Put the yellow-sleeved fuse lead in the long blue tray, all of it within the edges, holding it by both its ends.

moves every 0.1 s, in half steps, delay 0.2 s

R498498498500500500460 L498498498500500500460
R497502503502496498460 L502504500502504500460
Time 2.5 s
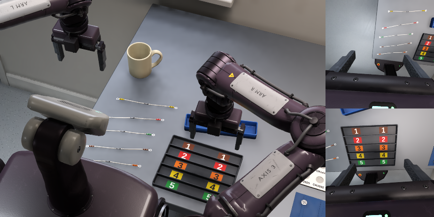C553 R534801449500600500595500469110e572711389 L446774496500600500595500469110e393693443

R493506515504490499460 L505514503504512499460
R486512528507482497500 L510526508505520497500
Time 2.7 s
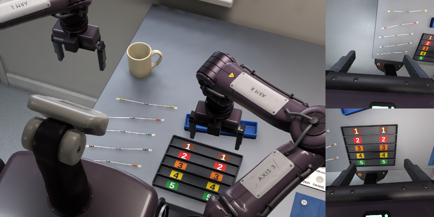C553 R534801449500600500595500469110e572711389 L446774496500600500595500469110e393693443

R479516540509474496460 L513534515507528495460
R475520548511468496460 L515542517509534496460
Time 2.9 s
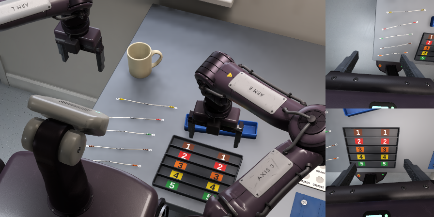C553 R533802452501600502597500474102e572711390 L447776497501600502593500463088e393693443

R475520552513466499460 L517544518510536494463e500530518
R475520552515466499465 L519544518510536492500e496536520
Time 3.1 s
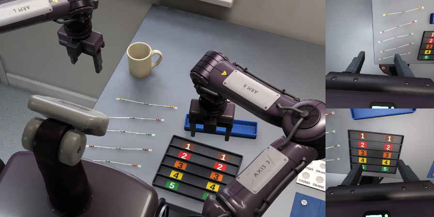C553 R531804457502600506599499485073e569711393 L449781499503600504588500452060e393695445

R475520552515466499500 L519544518510536492500e495542522
R475520552515466499500 L519544516510536494500e497544522
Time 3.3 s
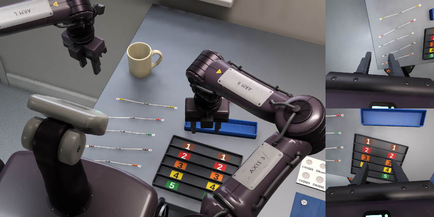C553 R528807463501599511600499498044e567712396 L451786501506600507580500440031e392698446

R476520552514466501500 L519542518508536491500e498546520
R476522552514466503500 L519542518506536491500e501542516
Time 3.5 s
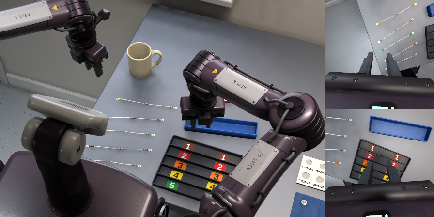C553 R525809469500599516599498512031e565713399 L453791503510599509571500429030e391702448

R476520552514464503500 L519544518506534491500
R475518550514464503500 L519544518506534489500
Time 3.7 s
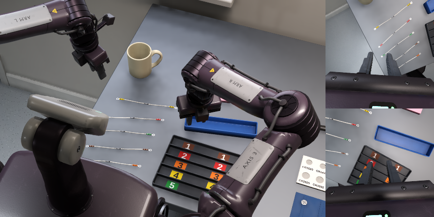C553 R523812475497598521597498525031e562715402 L455796506514598510560500420030e390707450

R477520550513466505500e479518522 L517544516506536489500
R475520550513466507500 L519542516506536489500
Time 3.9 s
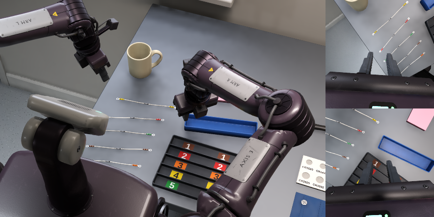C553 R520814482493597525592497538031e561717404 L458801508519598510549499413030e390710452

R475520552513466507500 L519544518504536491500e519546516
R476522552513466507500 L519546518502536490500e525546516
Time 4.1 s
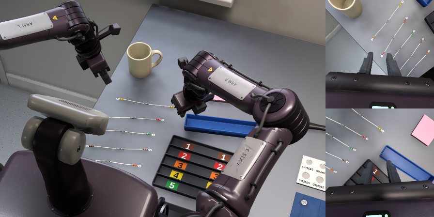C553 R517817488487595528587497550031e558719406 L460806510524597509536500407030e391713453

R476520552513466507500 L519544518503536488500
R477518550512466509500 L521542519503536488500
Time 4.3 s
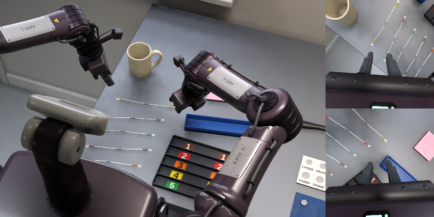C553 R514820494481594530579497561031e556721409 L462812513529595506523500403030e392718454

R477520550510466508500 L519542516502536490500
R477524548510468508500 L519546516500534490500e556558514
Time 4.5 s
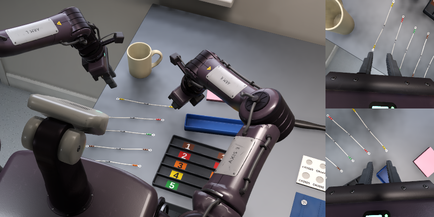C553 R512822500474592531571496571031e553725411 L464817515534594503509500400030e395722456

R478528546508470510500 L517552516500532490500
R485532534507478508500 L512550511500524492500
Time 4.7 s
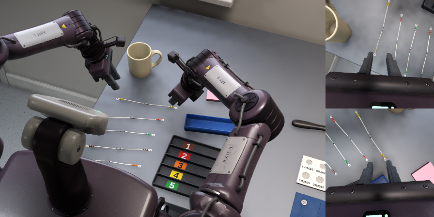C553 R509825506467589530561495579031e549729414 L466822518537593498494500400030e400726457

R490532516505488505500 L507540504501514496500
R498524502 L503526497
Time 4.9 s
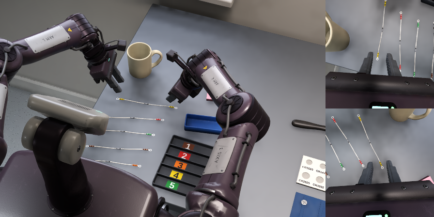C553 R507828511461587529552495585031e543735417 L468828520540591493483500401030e406732458

R499508496502498500500 L501508494
hold
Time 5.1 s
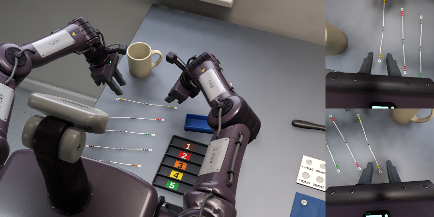C553 R506832513458586528549495587031e538740419 L468833520541591491479500402030e410737458

hold
hold
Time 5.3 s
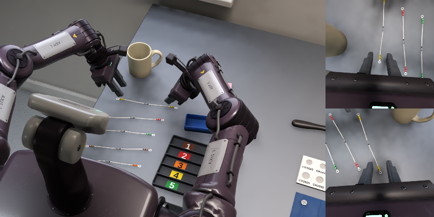C553 R506833513458586528548495588031e538741419 L468833520541591491479500402030e410738458

hold
R501498494
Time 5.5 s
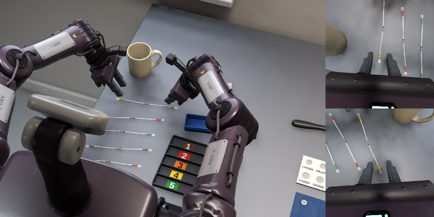C553 R506833513458586528548494588031e537741419 L468833520541591491479500402030e410738458

R502496490 L500498492
hold
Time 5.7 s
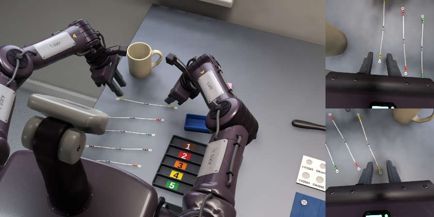C553 R506833513458586528548495587031e537742419 L468833521541591491479500402030e410738458

L499496494
hold
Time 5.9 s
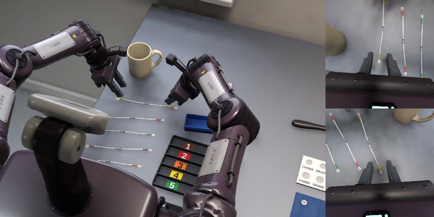C553 R506833513458586528548495587031e538741419 L468833520541591491479500402030e410738458

L499498496
R501500494500500500494 L499500496500500500494
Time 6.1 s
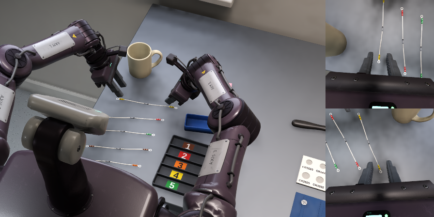C553 R506832513458586528548494587031e538741419 L468833520541591491479500402030e410738458

R502514492500502500500 L499514494
R500530492 L499528494
R499534494 L501534496
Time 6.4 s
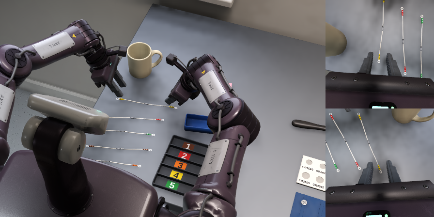C553 R506833513458586528548495587031e538741419 L468833520541591491479500402030e410738458

R501530494 L501530496
R501524494 L501524494
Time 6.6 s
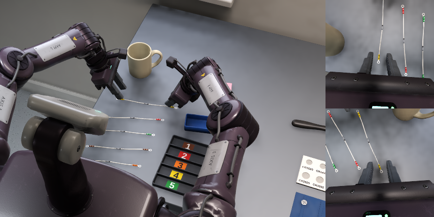C553 R506836512458586529549495587031e537743419 L468837520541591491479500402024e411740458

R499518494 L499518494
R499510494 L499508494
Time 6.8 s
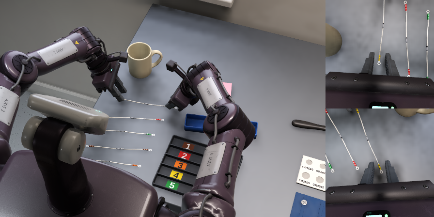C553 R506840512458586528549495587025e536746419 L469840520541591491479500402024e413743457

hold
L499498496
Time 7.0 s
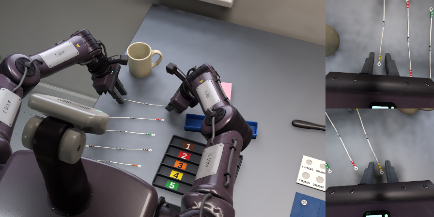C553 R506842512458586529549495587025e535749419 L468843520541591491479500402024e414745457

R501498494500500500476 L499498496500502500476
hold
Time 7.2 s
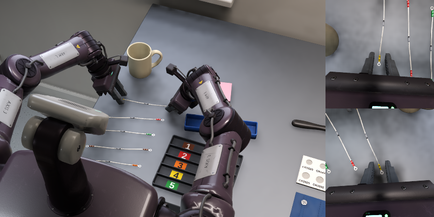C553 R506843512458586529549495587025e534749419 L468843520541591491479500402024e414745457

hold
hold
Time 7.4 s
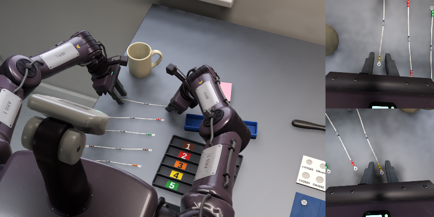C553 R506843512458586529549495587025e534749419 L468843520541591491478500402024e414745457

hold
R499498494
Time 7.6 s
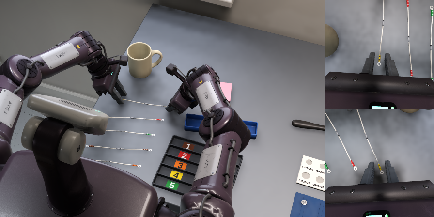C553 R506843512458586529549495587025e534749419 L468843520541591491478500402015e414745457

hold
hold
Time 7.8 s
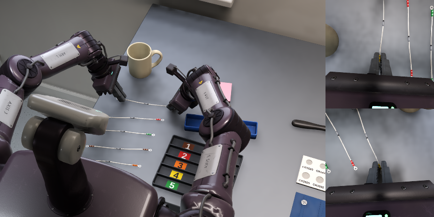C553 R506843512458586529549495587004e534749419 L468843520541591491478500402003e414745457

hold
hold
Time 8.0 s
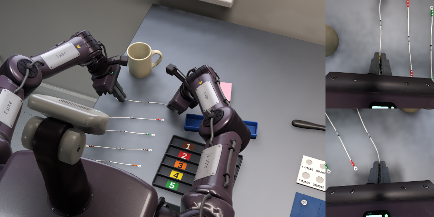C553 R506843512458586529549495587003e534749419 L468843520541591491478500402003e414745457

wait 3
L497498493
hold
hold
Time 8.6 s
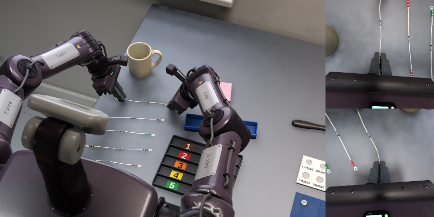C553 R506843512458586529549495587003e534749419 L468843520541591491478500402003e414745457

hold
R500482492 L501482494
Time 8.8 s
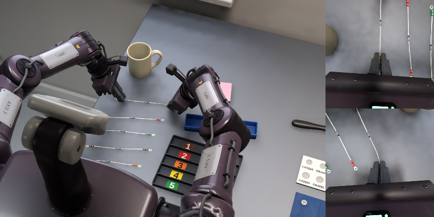C553 R506843512458586529549495587003e534749419 L468843520541591491478500402003e414745457

R500464492 L501466494
R501450494 L501450494
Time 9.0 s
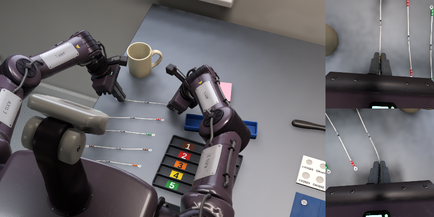C553 R506843512458586528549495587003e534749419 L468843520541591491478500402003e414745457

R502444492 L506444491
R519444486498496498500 L522444484500498500500
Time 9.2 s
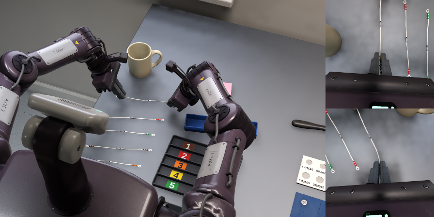C553 R506838512459586529549495587003e537746419 L468839520541591491478500402003e412742457

R540454478499492496500 L540454476
R562472470499490496500 L562472466
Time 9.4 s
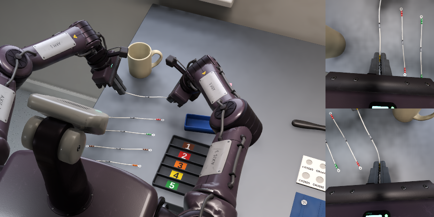C553 R506832511459586529549494587003e540741418 L470832519541591491479500402003e410738458

R577490463499488496500 L578490460500498500500
R583498458499486496500 L583498458
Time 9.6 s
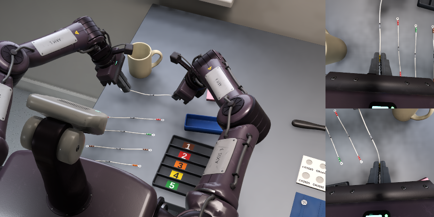C553 R512827509460587527545494589003e543736417 L475828517541591492479500402003e409735458

R582500460499486494500e528506484 L583498458500498500500e550504494
R580500460499486494500e526508485 L581498458
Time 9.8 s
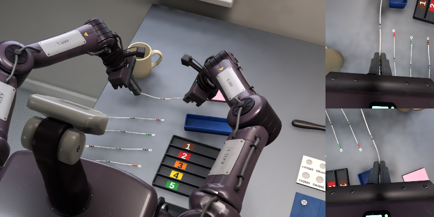C553 R521827505460588525541493591003e548734415 L484827512541591492480500402003e412734458

R580500460499486494500e521506486 L579498458500498498500
R580498460501486494500e522506484 L579498458
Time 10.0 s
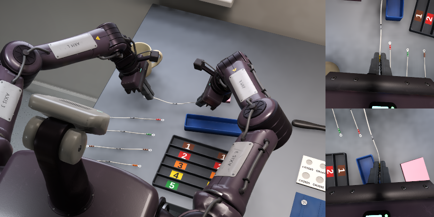C553 R530827501461589522536492593003e553733412 L494827508541591492481500402003e417734457

R580498462501486494500e517506487 L578498460500498500500
R580498462499486494500e510506494 L578498460
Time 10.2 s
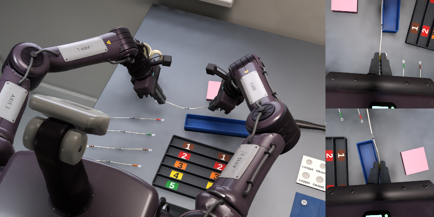C553 R539827497461590520530491595003e557733410 L502827504542591492481500402003e421735457

R578500462499486494500e507508495 L576500461500498500500
R566506467501488494500e503518497 L566504467500496498500
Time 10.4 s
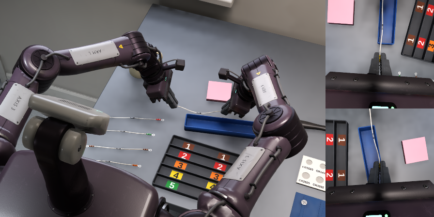C553 R548827493462591519525491596003e560733407 L512828499541591492482500402003e427736455

R551514474501492494500 L551514472
R526520483 L526520483
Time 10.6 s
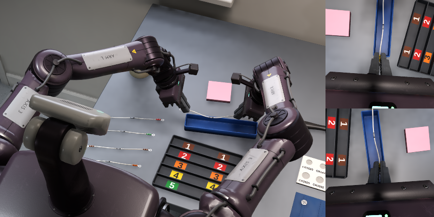C553 R557828489463592517519490598003e562733406 L520828495541591492483500402003e434737453

R506520493500498498500 L506520491
R497512495 L497512497
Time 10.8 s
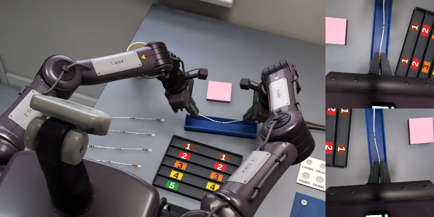C553 R562830487464592516517489598003e563735405 L526830493542591493484500401003e439739451

hold
L495498495
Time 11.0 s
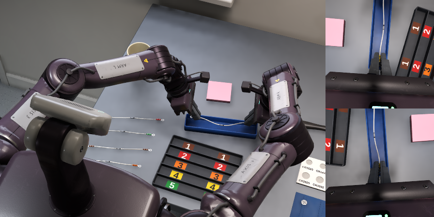C553 R563832487465592516516489598003e563736405 L526832493542591493484500401003e441741450

hold
hold
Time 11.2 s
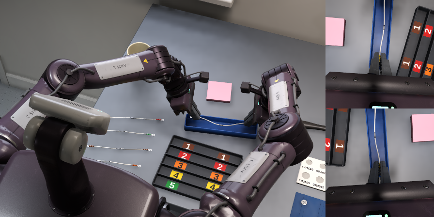C553 R563832487465592516516489598003e563736405 L526832493542590493484500401003e441742450

R497498497
L494498499
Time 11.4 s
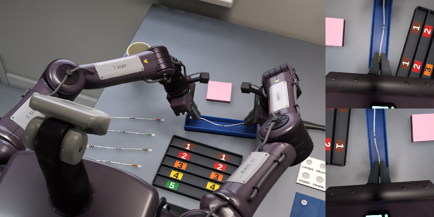C553 R563832487465592516516489598003e563736405 L526832493542590493484500401003e441741450

L492498498
hold
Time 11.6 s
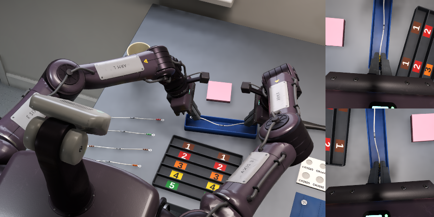C553 R563832487465592516516489598003e563736405 L526832493542590493484500401003e441741450

L495498497
hold
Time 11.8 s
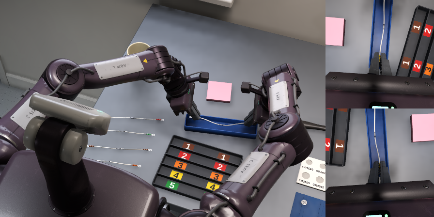C553 R563832487465592516516489598003e563736405 L526832493542590493484500401003e441741450

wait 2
R497508497 L497508497
R496518499 L496518499
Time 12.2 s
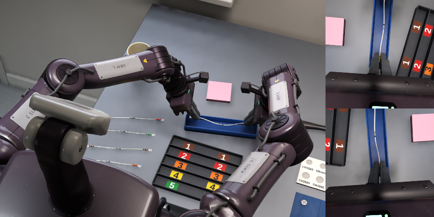C553 R563832487465592516516489598003e563736405 L526832493542590493484500401003e441741450

R496522499500502500500 L495522497500502500500
R497520497 L494520499
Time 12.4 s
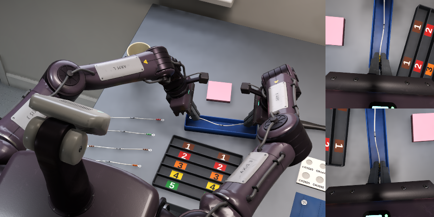C553 R563834487465592516516489598003e563737405 L526834493542591493484500401003e441742449

R497518495 L495520497
R497518495 L495518495
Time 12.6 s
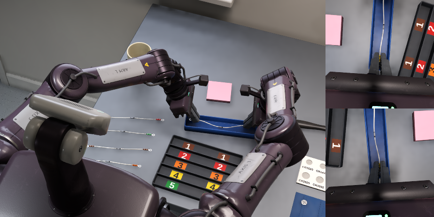C553 R563837487465592516517489598003e562739406 L526837493542591492483500401003e443744449

R499518496 L493516496
R497514495 L493514496
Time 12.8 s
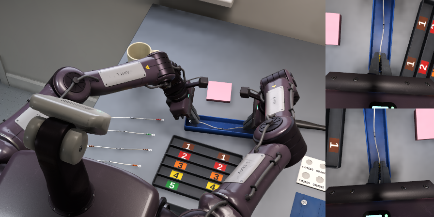C553 R563839487465592516517489598003e561741406 L526839493542591492483500402003e444746448

R497508495 L495508497
hold
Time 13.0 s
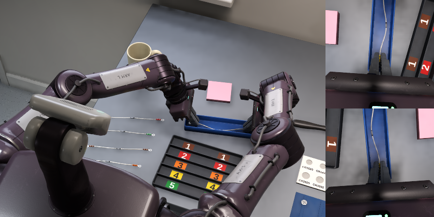C553 R563841487465592516517489598003e560743407 L526841493542591492483500402003e444748447

hold
hold
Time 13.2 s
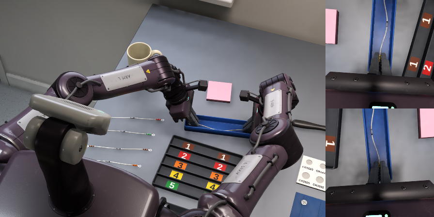C553 R563842487465592516517489598003e560744407 L526842494542591493483500401003e445749446

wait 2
R495496497 L493498494
hold
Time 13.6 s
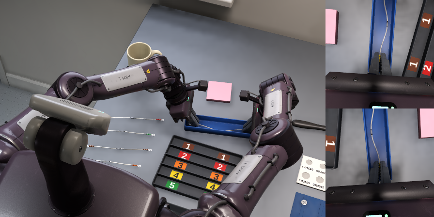C553 R563842487465592516517489598003e560744407 L526842493542591493483500402003e445749446

R495498497
R495498497 L495496495
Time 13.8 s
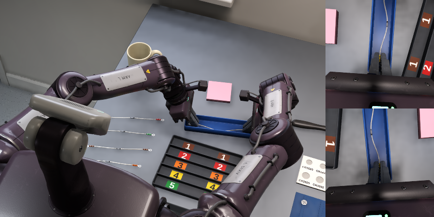C553 R563842487465592516517489598003e560744407 L526842493542591492483500402003e445749447

hold
hold
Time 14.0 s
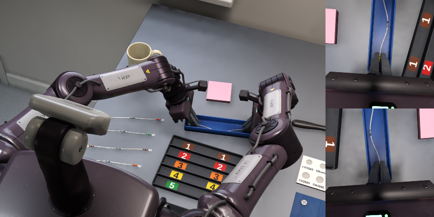C553 R563842487465592516517489598003e559744407 L525842493542591492483500402003e445749447

R497496495500500500510 L495498495500500500510
R497496495500500500507 L495498495500500500507
hold
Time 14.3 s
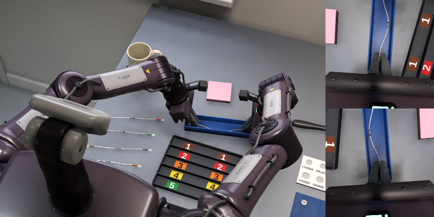C553 R562842487465592516517489598003e559744407 L526842493542591492483500401003e445748447

R497498495
R497494495 L495494497
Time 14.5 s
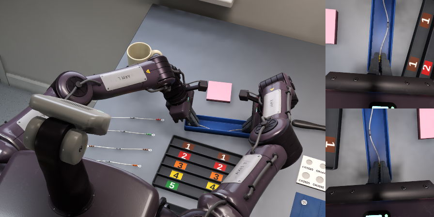C553 R563842487465592516517489598003e559744407 L526842493542591492483500402010e445749447

R497478495 L495480497
R497458493500500500540 L493464494500500500540
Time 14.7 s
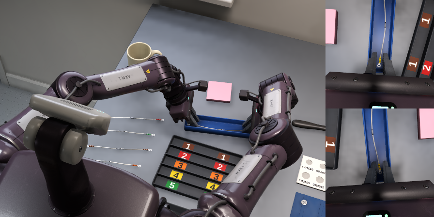C553 R563842487465592516517489598012e559744407 L526842493542591492483500402012e445749447

R493440484 L488450489
R489430473 L481442484
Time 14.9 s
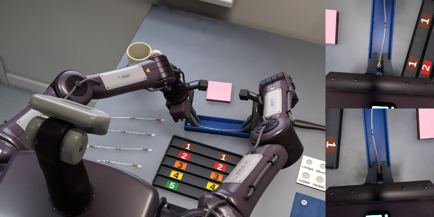C553 R563840488465592516517489598010e560742407 L526840493542591492483500402010e444747447

R483424457 L464440470
R479426446 L451442453500500500500e421448532
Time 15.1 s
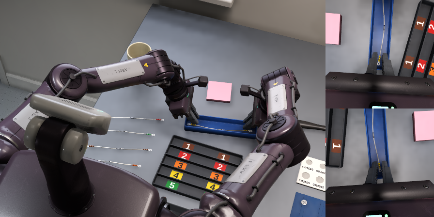C553 R562834486465592516517489598010e563737405 L525835493542591492483500402010e441743450

R481442453 L445444449
R487462466 L450450455
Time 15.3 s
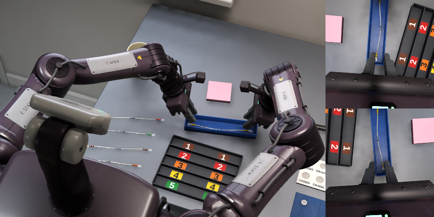C553 R561826482465592516517489598029e569731399 L522829490542591493483500401026e433738453

R493482484 L462464465
L476478478
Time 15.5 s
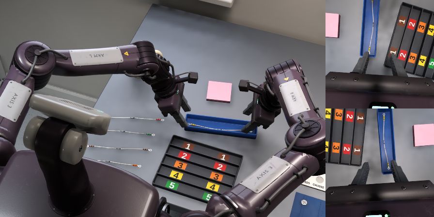C553 R559819477465592517517489598050e574726393 L516822484542591493483500401050e423732456

R498500500 L488490489
hold
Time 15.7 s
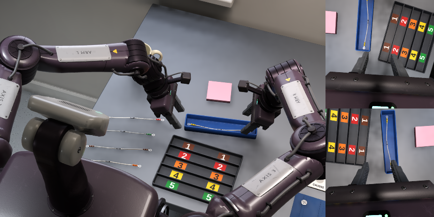C553 R558816475465592517517489598050e575725391 L512818480542591493483501401050e417729457

hold
hold
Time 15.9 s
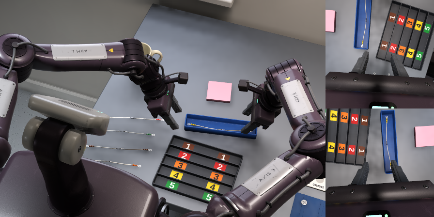C553 R558817475465592516517489598050e575725391 L511817479542591493483500401050e415728457

hold
hold
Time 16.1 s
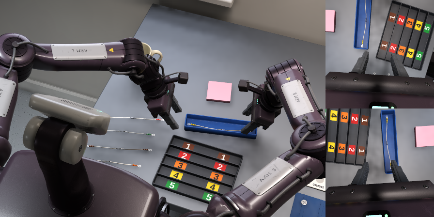C553 R558817475464592516517489598050e575725391 L511817479541591493483500401050e415728457

R498498500 L498500500
L500500500
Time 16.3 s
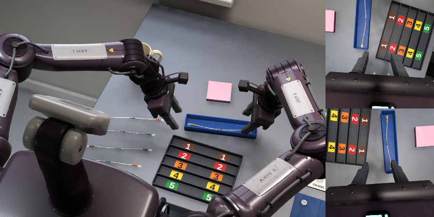C553 R558817475464592516517489598050e575725391 L511817479541591493483500401050e415728457

hold
hold
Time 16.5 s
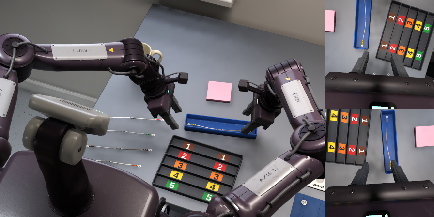C553 R558817475464592516517489598050e575725391 L511817479541591493483500401050e415728457

L496498499
hold
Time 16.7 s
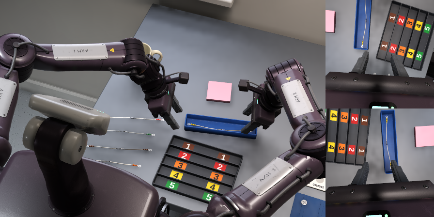C553 R559817475464592516517489598050e575725391 L511817479541591493483500401050e415728457

hold
hold
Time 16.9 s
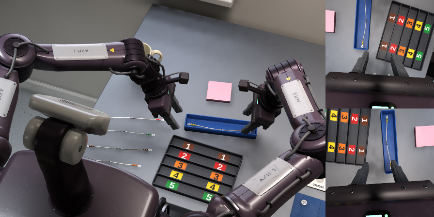C553 R558817475464592516517489598050e575725391 L511817479541591493483500401050e415728457

hold
hold
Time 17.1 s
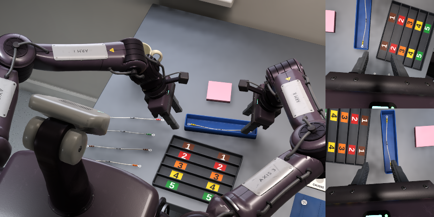C553 R558817475464592516517489598050e575725391 L511817480541591493483500401050e415728457

hold
hold
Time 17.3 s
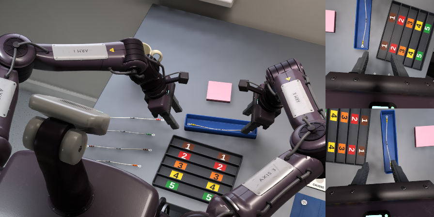C553 R558817475464592516517489598050e575725391 L511817480541591493483500401050e415728457

done
